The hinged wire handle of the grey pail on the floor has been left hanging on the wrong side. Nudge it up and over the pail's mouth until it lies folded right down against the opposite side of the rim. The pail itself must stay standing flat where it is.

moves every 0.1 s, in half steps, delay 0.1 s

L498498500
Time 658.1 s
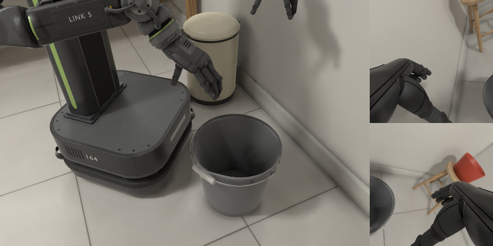C542 R498601389500600500593500463080t513490603i518589604m503590605r489590602l476588586e402559386 L551593457500600500407500537081t513510603i518411604m503410605r489410602l476412586e537522537

Rt506503501i500503499m500501500
Rt531522501i501508497m500508499r500503499
R498498502t548548489i503520488m500521494r499511496l498504498
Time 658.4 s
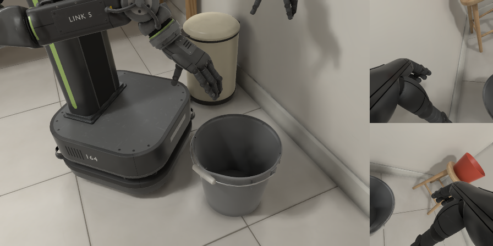C542 R498601389500600500593500463080t517492604i518591604m503590605r489590602l476588586e402559386 L551593457500600500407500537081t513510603i518411604m503410605r489410602l476412586e537522537

Rt541569472i504526481m500528489r497523487l495508494 L500500502
Rt508573461i504523481m500524486r496525483l492513489
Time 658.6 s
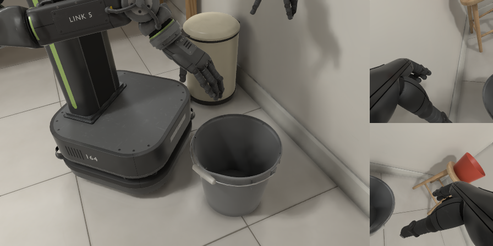C542 R498601389500600500593500463075t544510604i519597601m503600604r489594601l476589585e402559386 L551593457500600500407500537081t513510603i518411604m503410605r489410602l476412586e537522537

Rt487551470i502513487m500517487l492512488
Rm500510491
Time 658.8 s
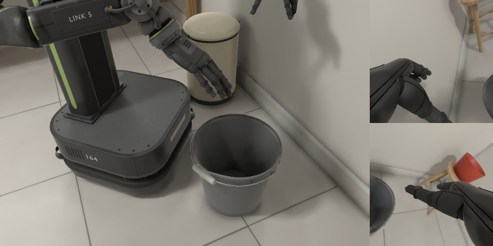C542 R498601389500600500593500463043t567560579i521614589m503619595r487612591l472595581e402559386 L551593457500600500407500537081t513510603i518411604m503410605r489410602l476412586e537522537

Rt488510494i500504495r500504497
Ri500503496r500503498
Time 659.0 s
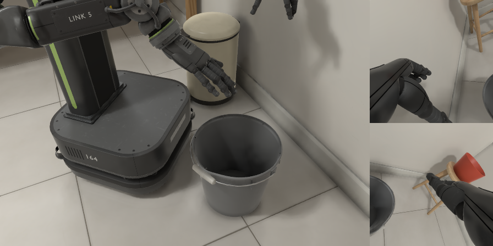C542 R498601389500600500593500463026t553583565i522617586m503627588r485619584l468601575e402559386 L551593457500600500407500537081t513510603i518411604m503410605r489410602l476412586e537522537

R500502500 L498502500
R500510500r500501498e502512500 L498510500e500512500
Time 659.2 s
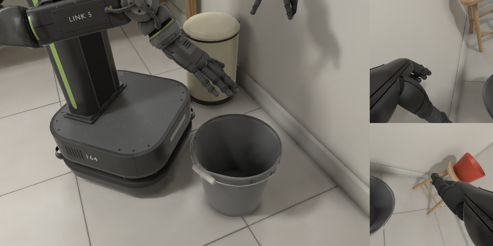C542 R498601389500600500593500463024t548586563i522618585m503628586r485622582l467601575e402559386 L551593457500600500407500537081t513510603i518411604m503410605r489410602l476412586e537522537

R500524500e502526500 L498522500e500524500
R498538502t500501500e500542500 L500538500e500540500
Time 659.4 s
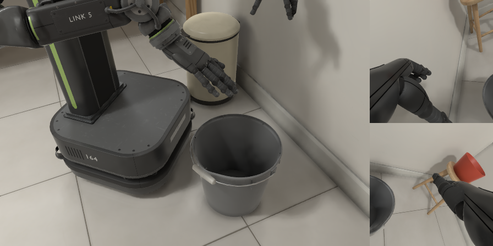C542 R498601389500600500593500463023t547587563i522618585m503628586r485622582l467601575e402560386 L551593457500600500407500537081t513510603i518411604m503410605r489410602l476412586e537522537

R498552502r500501499e500552500 L500552502e500552500
R498564502r500502498e500558502 L500564502e498562498
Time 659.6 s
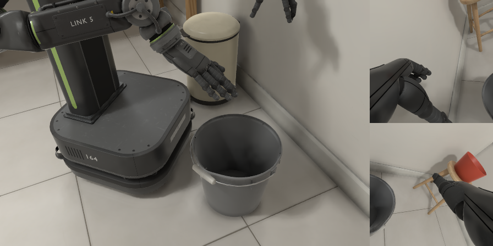C542 R498604389500600500593500463023t547587563i522618585m503628586r486621584l467601574e402562386 L551596457500600500407500537081t513510603i518411604m503410605r489410602l476412586e537525537

R500566500e500560502 L498566502e498564498
R500566500r500502498e500560502 L498566500e498564498
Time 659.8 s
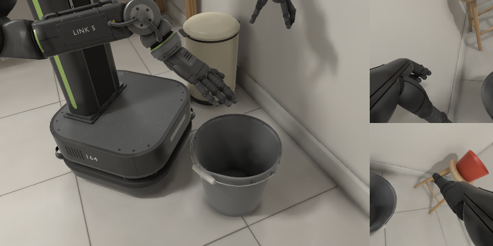C542 R498610389500600500593500463023t547587562i522618585m503628586r485622582l467601574e402569387 L551602457500600500407500537081t513510603i518411604m503410605r489410602l476412586e536532536

R500562500e500560502 L500562500e500562498
R498560500e500560500 L500560500e500560498
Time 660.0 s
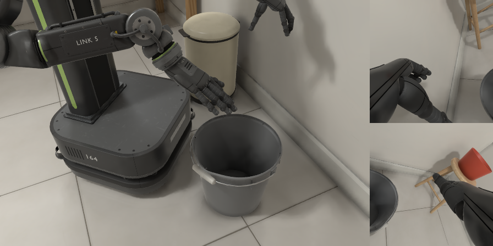C542 R498614389500600500593500463023t547587562i522618585m503628586r485622582l467601574e402571387 L551606457500600500407500537081t513510603i518411604m503410605r489410602l476412586e536534536

R498558500e500560500 L500558500e500560500
R498556500e500560500 L498554502e500558500
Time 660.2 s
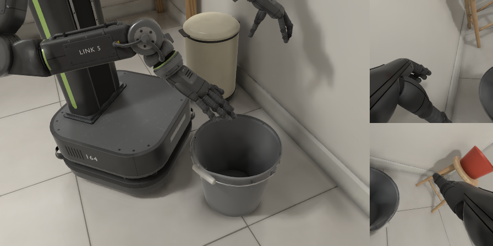C542 R498619389500600500593500463023t547587562i522618585m503628586r485622581l467601574e402576387 L551611457500600500407500537081t513510603i518411604m503410605r489410602l476412586e536539536

R500556502e502558500 L498556502e500558500
R500556502e502558500 L498556502e500556500
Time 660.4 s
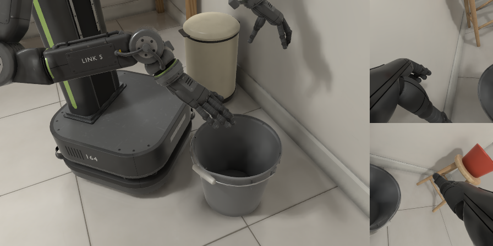C542 R498625389500600500593500463023t547587562i522618585m503628586r485622581l467601574e402583387 L551617457500600500407500537081t513510603i518411604m503410605r489410602l476412586e536546536

R500556502e502558500 L500558500e500558498
R500556500e500558500 L500556500e500558500
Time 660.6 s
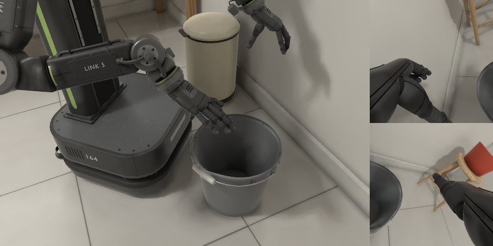C542 R498629389500600500593500463023t547587562i522618585m503628586r485622581l467601574e402587387 L551621457500600500407500537081t513510603i518411604m503410605r489410602l476412586e536550536

R498554500e500558498 L500554500e500556500
R498556500e500558500 L500556500e500558500
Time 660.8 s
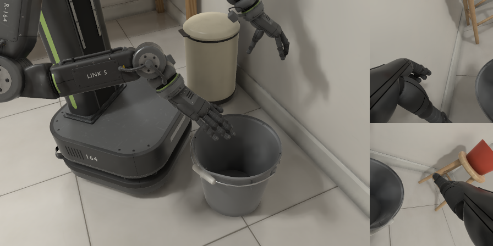C542 R498634389500600500593500463023t547587562i522618585m503628586r485622581l467601574e402592387 L551626457500600500407500537081t513510603i518411604m503410605r489410602l476412586e536555536

R498554500e500558498 L500554500e500556500
R500558500e500558500 L500556500e500558500
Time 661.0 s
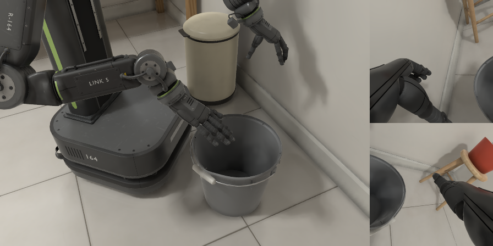C542 R498638389500600500593500463023t547587562i522618585m503628586r485622581l467601574e402596387 L551630457500600500407500537081t513510603i518411604m503410605r489410602l476412586e536559536

R500554500e502558500 L498554502e500556500
R500548500e502556498 L498546502e502552502
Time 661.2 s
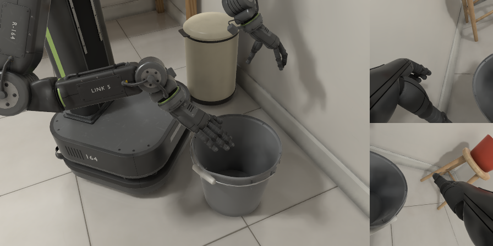C542 R498643389500600500593500463023t547587562i522618585m503628586r485622581l467601574e402601387 L551635457500600500407500537081t513510603i518411604m503410605r489410602l476412586e536564536

R500534502e502546496 L498534502e502542502
Re502530496 L500520500
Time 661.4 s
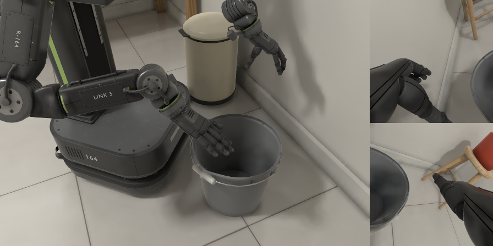C542 R498647389500600500593500463023t547587562i522618585m503628586r485622581l467601574e402605387 L551638457500600500407500537081t513510603i518411604m503410605r489410602l476412586e537568537

hold
R498502500
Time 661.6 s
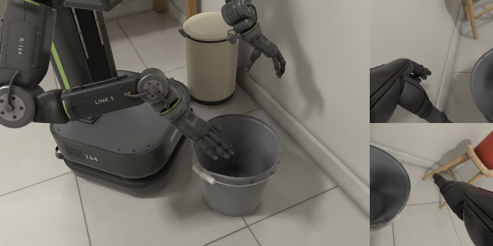C542 R498648389500600500593500463023t547587562i522618585m503628586r485622581l467601574e402607386 L551640457500600500407500537081t513510603i518411604m503410605r489410602l476412586e537569537

hold
hold
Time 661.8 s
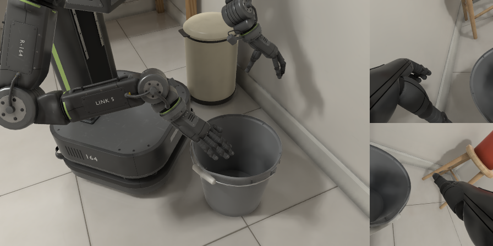C542 R498648389500600500593500463023t547587562i522618585m503628586r485622581l467601574e402607386 L551640457500600500407500537081t513510603i518411604m503410605r489410602l476412586e537569537

R492508498500492500500
R484516496500482498500
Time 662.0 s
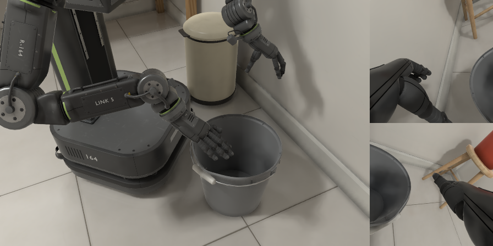C542 R498648389500600500593500463023t547587562i522618585m503628586r485622581l467601574e402606386 L551640457500600500407500537081t513510603i518411604m503410605r489410602l476412586e537569537

R474526492500468498500
R468534490500460496500
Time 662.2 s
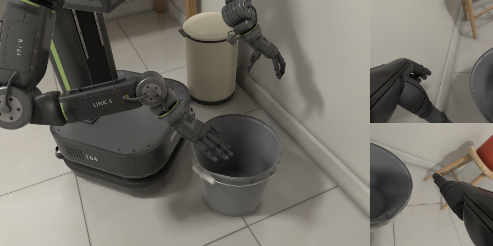C542 R497649389500600500595500468023t547587562i522618585m503628586r486622581l467601574e401605385 L551640457500600500407500537081t513510603i518411604m503410605r489410602l476412586e537569537

R462538490500454496500
R460540488500452496500
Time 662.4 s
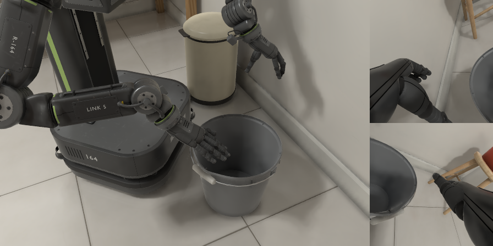C542 R494653388501600500598499482023t547587562i522618585m503629586r486622581l467601574e397600380 L551640457500600500407500537081t513510603i518411604m503410605r489410602l476412586e537569537

R458540488502452496500
R460540488502452496500
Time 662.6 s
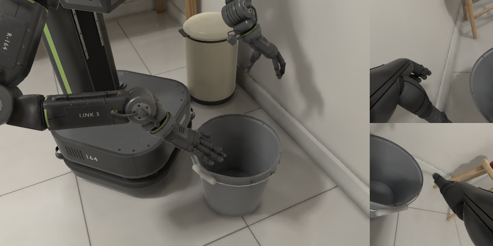C542 R491655387502600500600498492023t547587562i522618585m503629586r486622581l467601574e396597377 L551640457500600500407500537081t513510603i518411604m503410605r489410602l476412586e537569537

R460540488502452496500
R460538488500452496500
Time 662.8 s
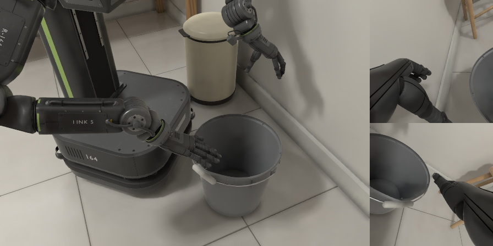C542 R488659387503600501600497505023t547587562i522618585m503629586r486622581l467601574e395592372 L551640457500600500407500537081t513510603i518411604m503410605r489410602l476412586e537569537

R458538486500452496500
R460538486500452496500
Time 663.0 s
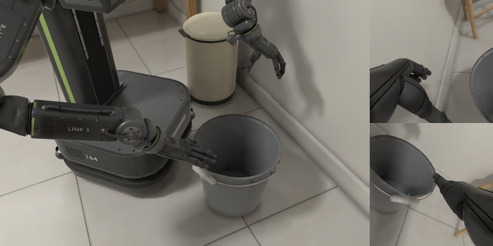C542 R486662386504600501598496518023t547587562i522618585m503629586r486622582l467601574e396586367 L551640457500600500407500537081t513510603i518411604m503410605r489410602l476412586e537569537

R460538486502454496500
R462536486502456498500e562442446
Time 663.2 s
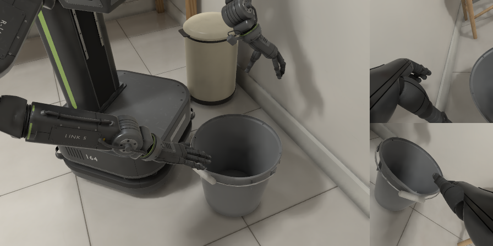C542 R482665385505600502595495531023t547587562i522618585m503629586r486622582l467601574e399581362 L551640457500600500407500537081t513510603i518411604m503410605r489410602l476412586e537569537

R464532482500464498500e550458462
R470526482498470498500e532478480
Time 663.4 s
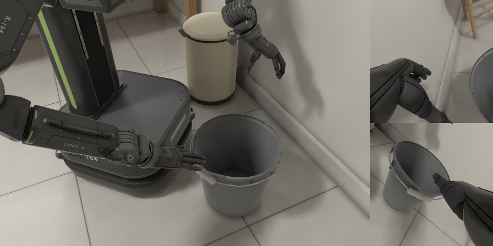C542 R479669384505600504589494545023t547587562i522618585m503629586r486622582l467601574e406575356 L551640457500600500407500537081t513510603i518411604m503410605r489410602l476412586e537569537

R480518488498478498500e516492492
hold
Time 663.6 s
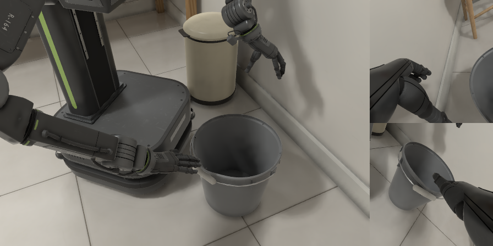C542 R477671382506600503586494551023t547587562i522618585m503629586r486622582l467601574e407574355 L551640457500600500407500537081t513510603i518411604m503410605r489410602l476412586e537569537

hold
hold
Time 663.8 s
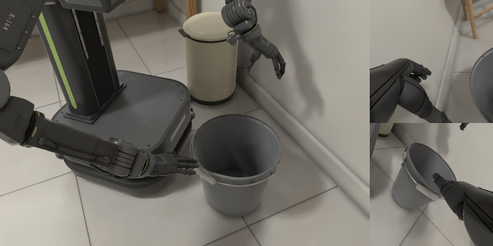C542 R476671382506600503585493553023t547587562i522618585m503629586r486622582l467601574e407574355 L551640457500600500407500537081t513510603i518411604m503410605r489410602l476412586e537569537

hold
hold
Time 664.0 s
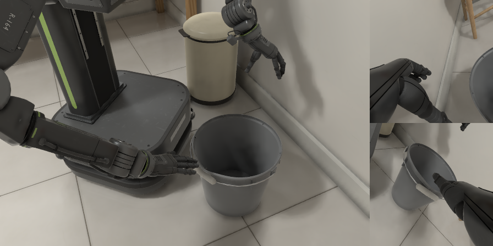C542 R476671382506600503584493553023t547587562i522618585m503629586r486622582l467601574e408574355 L551640457500600500407500537081t513510603i518411604m503410605r489410602l476412586e537569537

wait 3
R500498502
hold
hold
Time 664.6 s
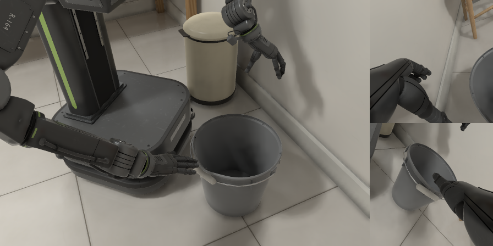C542 R476671382506600503584493553023t547587562i522618585m503629586r486622582l467601574e408574355 L551640457500600500407500537081t513510603i518411604m503410605r489410602l476412586e537569537

hold
hold
Re492506504
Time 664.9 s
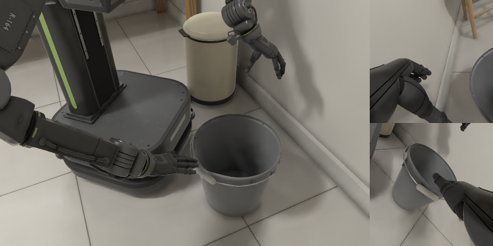C542 R476671382506600503584493553023t547587562i522618585m503629586r486622582l467601574e408574355 L551640457500600500407500537081t513510603i518411604m503410605r489410602l476412586e537569537

Re486510508
R498498502e480516514
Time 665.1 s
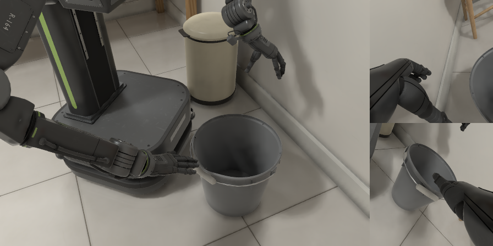C542 R476671382506600503584493553023t547587562i522618585m503629586r486622582l467601574e408574355 L551640457500600500407500537081t513510603i518411604m503410605r489410602l476412586e537569537

R498506504500500498500e476526520
R498528508502500496500e474550536
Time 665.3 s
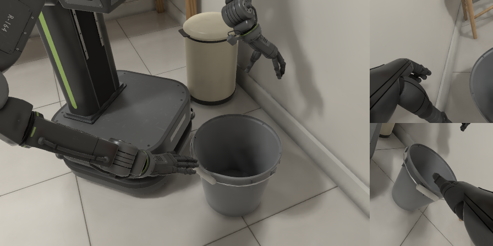C542 R476671383506600504584493553023t547587562i522618585m503629586r486622582l467601574e405576357 L551640457500600500407500537081t513510603i518411604m503410605r489410602l476412586e537569537

R496558514504500492500e474578554
R492590518506500490500e475602576
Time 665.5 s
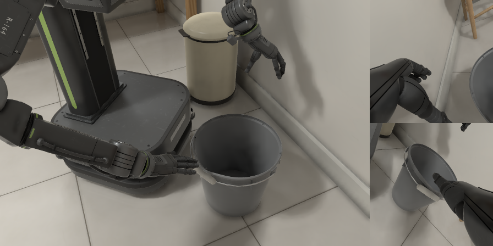C542 R477674383507600505584491553023t547587562i522618585m503629586r486622582l467601574e403581360 L551640457500600500407500537081t513510603i518411604m503410605r489410602l476412586e537569537

R486610524506500488500e483614594
R484618526506502490500
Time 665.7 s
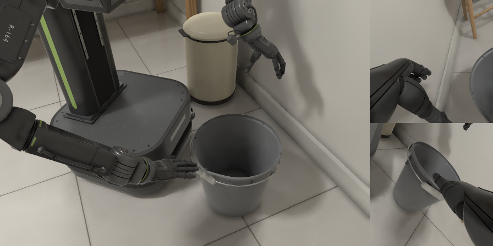C542 R476682385510599507584488553023t547587562i522618585m503629586r486622582l467601574e401589367 L551640457500600500407500537081t513510603i518411604m503410605r489410602l476412586e537569537

R484614528504502492500
R490600530504502494500
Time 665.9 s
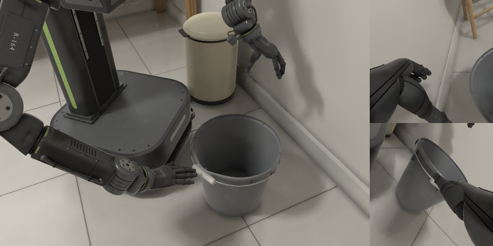C542 R475692387513599509584485553023t547587562i522618585m503629586r486622582l467601574e401598375 L551640457500600500407500537081t513510603i518411604m503410605r489410602l476412586e537569537

R500582532
R510558532
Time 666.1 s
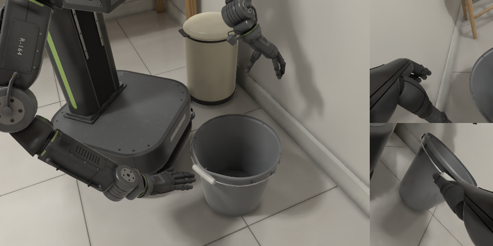C542 R474697389514599510584483552023t547587562i522618585m503629586r486622582l467601574e402601378 L551640457500600500407500537081t513510603i518411604m503410605r489410602l476412586e537569537

R516536530498500498500
R518516526
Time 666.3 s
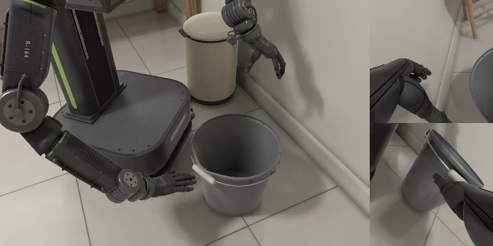C542 R476703392515598510584482552023t547587562i522618585m503629586r486622582l467601574e406607385 L551640457500600500407500537081t513510603i518411604m503410605r489410602l476412586e537569537

R518498520
R514482512
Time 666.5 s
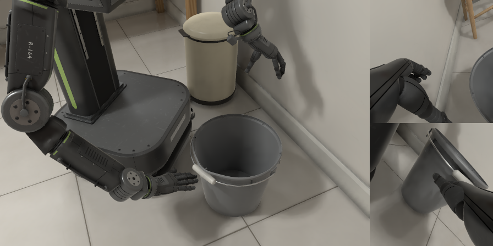C542 R477703394515598509583482552023t547587562i522618585m503629586r486622582l467601574e407608386 L551640457500600500407500537081t513510603i518411604m503410605r489410602l476412586e537569537

R508470506
R502456502
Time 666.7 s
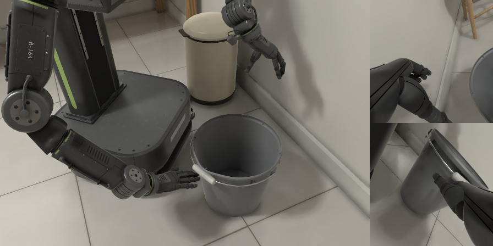C542 R478702394515598509583483552023t547587562i522618585m503629586r486622582l467601574e406607384 L551640457500600500407500537081t513510603i518411604m503410605r489410602l476412586e537569537

R500446500e478462456
R498438498e478454448
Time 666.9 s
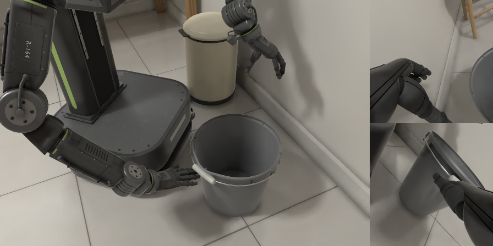C542 R478698394515599509583483552023t547587562i522618585m503628587r486622582l467601574e404604381 L551640457500600500407500537081t513510603i518411604m503410605r489410602l476412586e537569537

R498434500m501501499
R500426502500500502500m501501498
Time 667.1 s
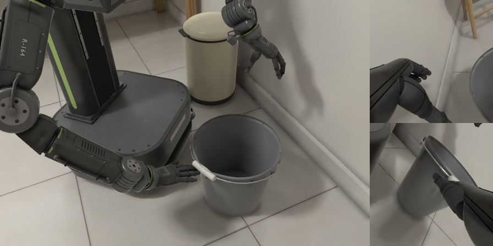C542 R478693394515599509584483552023t547587562i522618585m503628587r486622582l467601574e402600377 L551640457500600500407500537081t513510603i518411604m503410605r489410602l476412586e537569537

R502424506498498506500
R506430508496498508500
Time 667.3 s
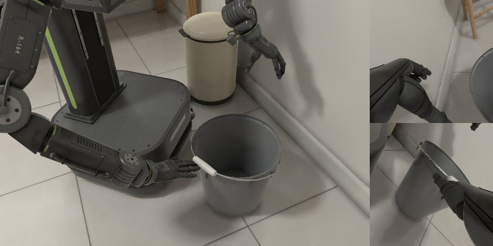C542 R478687394514599508584484552022t547587562i522618585m504628586r486622582l467601574e402595371 L551640457500600500407500537081t513510603i518411604m503410605r489410602l476412586e537569537

R510442512496500508500m500501499
R512450514498500506500m500500501e548438436
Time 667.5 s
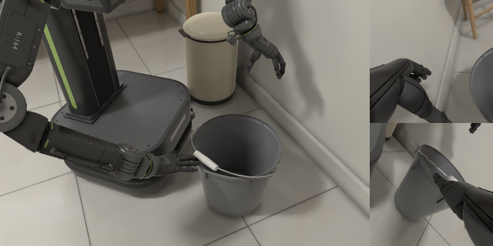C542 R478683395512599507584486553023t547587562i522618585m504628586r486622582l467601574e403592368 L551640457500600500407500537081t513510603i518411604m503410605r489410602l476412586e537569537

R516446520498500508500m500500501e536452456
R524430528496500512500m500502498l500502498e504476482
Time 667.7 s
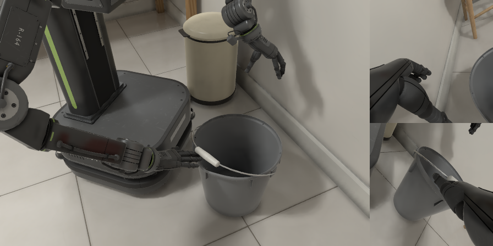C542 R480679396510599506584489553022t547587562i522618585m504628587r486622582l467601574e409585361 L551640457500600500407500537081t513510603i518411604m503410605r489410602l476412586e537569537

R534414534492500518500
R546406540486502520500l500502498
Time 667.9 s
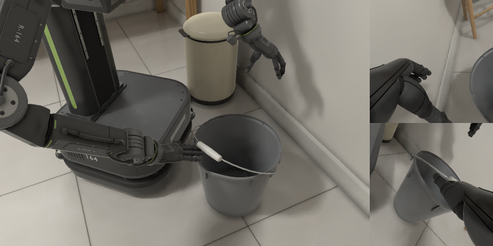C542 R481673399505600505584493554023t547587562i522618585m504629586r486622582l467603573e408584360 L551640457500600500407500537081t513510603i518411604m503410605r489410602l476412586e537569537

R556404544482502522500m500502498l500502498
R564408552482502524500
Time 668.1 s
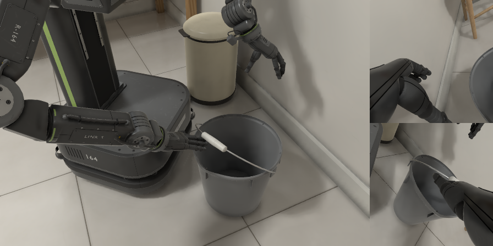C542 R484667401501600502584498554023t547587562i522618584m504629585r486622582l467603572e408584361 L551640457500600500407500537081t513510603i518411604m503410605r489410602l476412586e537569537

R568416556482502526500m500502498
R572426561482502526500
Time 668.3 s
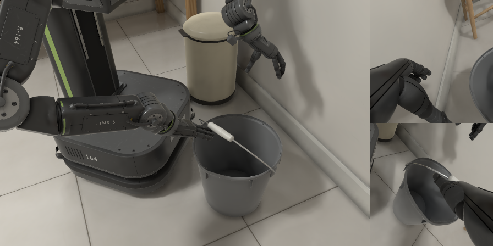C542 R490659406492600496584509553024t547587562i522618584m504630584r486622582l467604571e412589363 L551640457500600500407500537081t513510603i518411604m503410605r489410602l476412586e537569537

R572438565484500524500m500500499
R570452565486500522500m500499500l499501499e614550539
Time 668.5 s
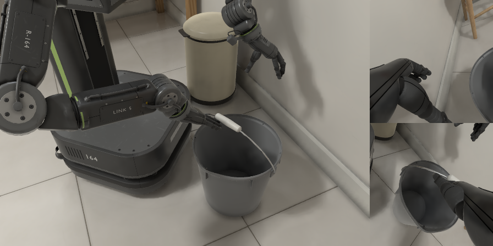C542 R496654411485599491583517552024t547587562i522618584m504630585r486622582l467604571e420594365 L551640457500600500407500537081t513510603i518411604m503410605r489410602l476412586e537569537

R568466562488500520500e620534535
R564478558488500518500m500501498e620518531
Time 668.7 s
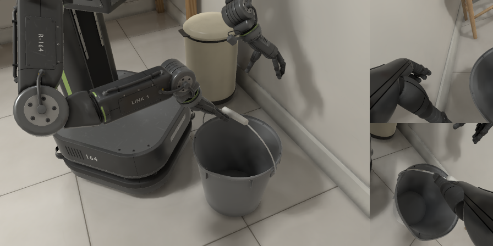C542 R501651415480597488582524552023t547587562i522618584m504628588r486622582l466605570e429598368 L551640457500600500407500537081t513510603i518411604m503410605r489410602l476412586e537569537

R562488554490500516500e616508529
R556494552492500512500m500503495e604500527
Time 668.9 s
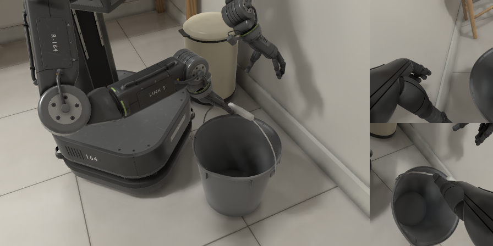C542 R506650420475596485581529551022t547587562i522618584m504627588r486622582l466605570e438599371 L551640457500600500407500537081t513510603i518411604m503410605r489410602l476412586e537569537

R552498548494500508500m500500499e592494523
R544492540m500503496e574484513
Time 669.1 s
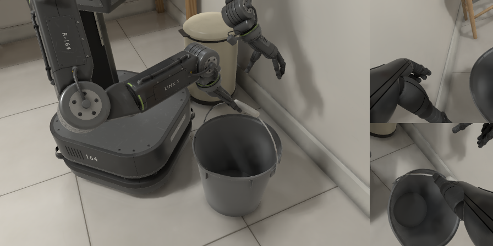C542 R510650424472594483580533550022t547587562i522618584m504627588r486622582l466605570e446598373 L551640457500600500407500537081t513510603i518411604m503410605r489410602l476412586e537569537

R536480532500500496500m500503496e556476500
R518462518506500490500m500503496e530464478
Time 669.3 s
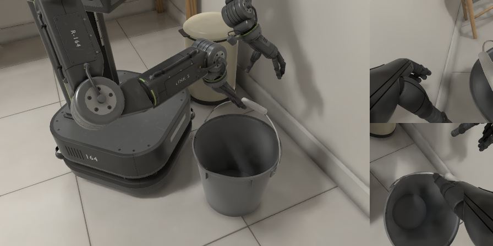C542 R512649426471594482580534550022t547587562i522618584m504627589r486622582l466605570e449598373 L551640457500600500407500537081t513510603i518411604m503410605r489410602l476412586e537569537

R502446504510500482500i501502497e502458460
R484432488516500476500m500503497e466454444
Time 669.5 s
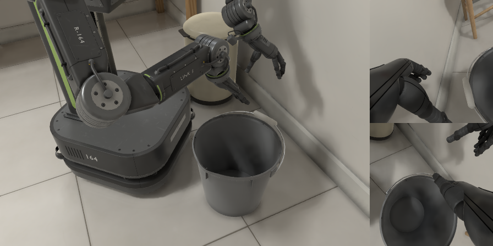C542 R514645427475596484581529550022t547587562i522618584m504627588r486622582l466605570e452594371 L551640457500600500407500537081t513510603i518411604m503410605r489410602l476412586e537569537

R470424476518500472500e436456438
R458426466520500472500
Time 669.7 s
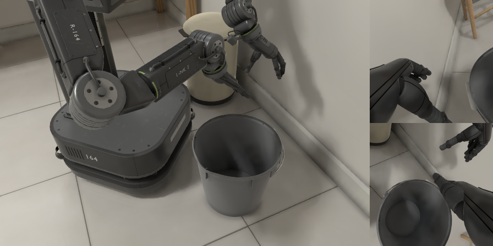C542 R513639426482598488583521552023t547587562i522618584m504629586r486622582l466605570e448590366 L551640457500600500407500537081t513510603i518411604m503410605r489410602l476412586e537569537

R456434464518498474500m500501498
R466454472m500500499
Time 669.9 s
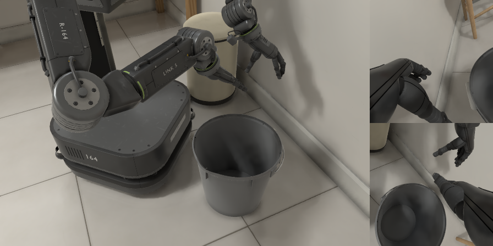C542 R511635424488599492584514552024t547587562i522618584m504630585r486622582l466605570e445589364 L551640457500600500407500537081t513510603i518411604m503410605r489410602l476412586e537569537

R480476484506500490500m500499501
hold
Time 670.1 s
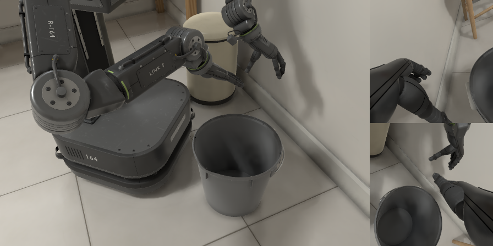C542 R508631422494600496584507553023t547587562i522618584m504629585r486622582l466605570e437585359 L551640457500600500407500537081t513510603i518411604m503410605r489410602l476412586e537569537

hold
R498498500
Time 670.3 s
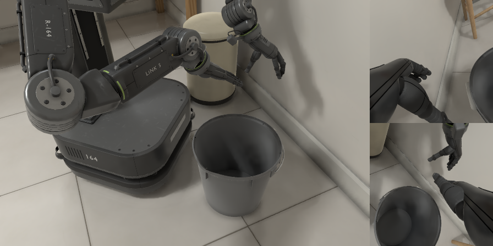C542 R508631421494600496585507553023t547587562i522618584m504629586r486622582l466605570e437584359 L551640457500600500407500537081t513510603i518411604m503410605r489410602l476412586e537569537

hold
hold
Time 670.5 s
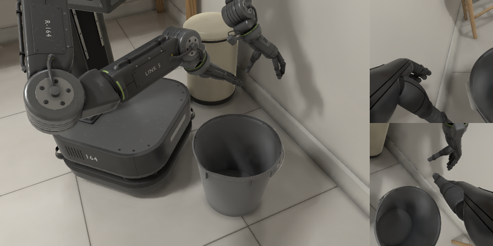C542 R507631421494600496585507553023t547587562i522618584m504629586r486622582l466605570e437584359 L551640457500600500407500537081t513510603i518411604m503410605r489410602l476412586e537569537

hold
hold
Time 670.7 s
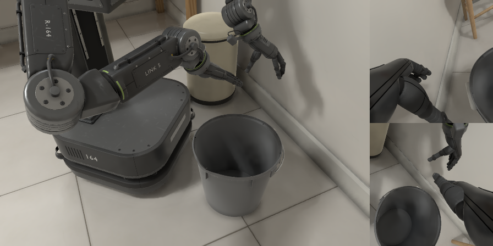C542 R507631421494600496585507553023t547587562i522618584m504629586r486622582l466605570e437584359 L551640457500600500407500537081t513510603i518411604m503410605r489410602l476412586e537569537

hold
hold
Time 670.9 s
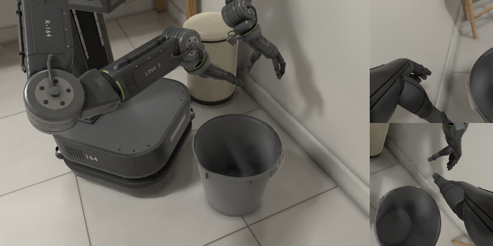C542 R507631421494600496585507553023t547587562i522618584m504629586r486622582l466605570e437584359 L551640457500600500407500537081t513510603i518411604m503410605r489410602l476412586e537569537

hold
hold
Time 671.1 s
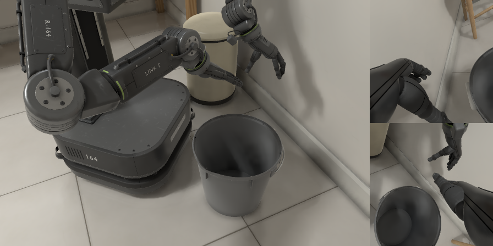C542 R507631421494600496585507553023t547587562i522618584m504629586r486622582l466605570e437584359 L551640457500600500407500537081t513510603i518411604m503410605r489410602l476412586e537569537

done
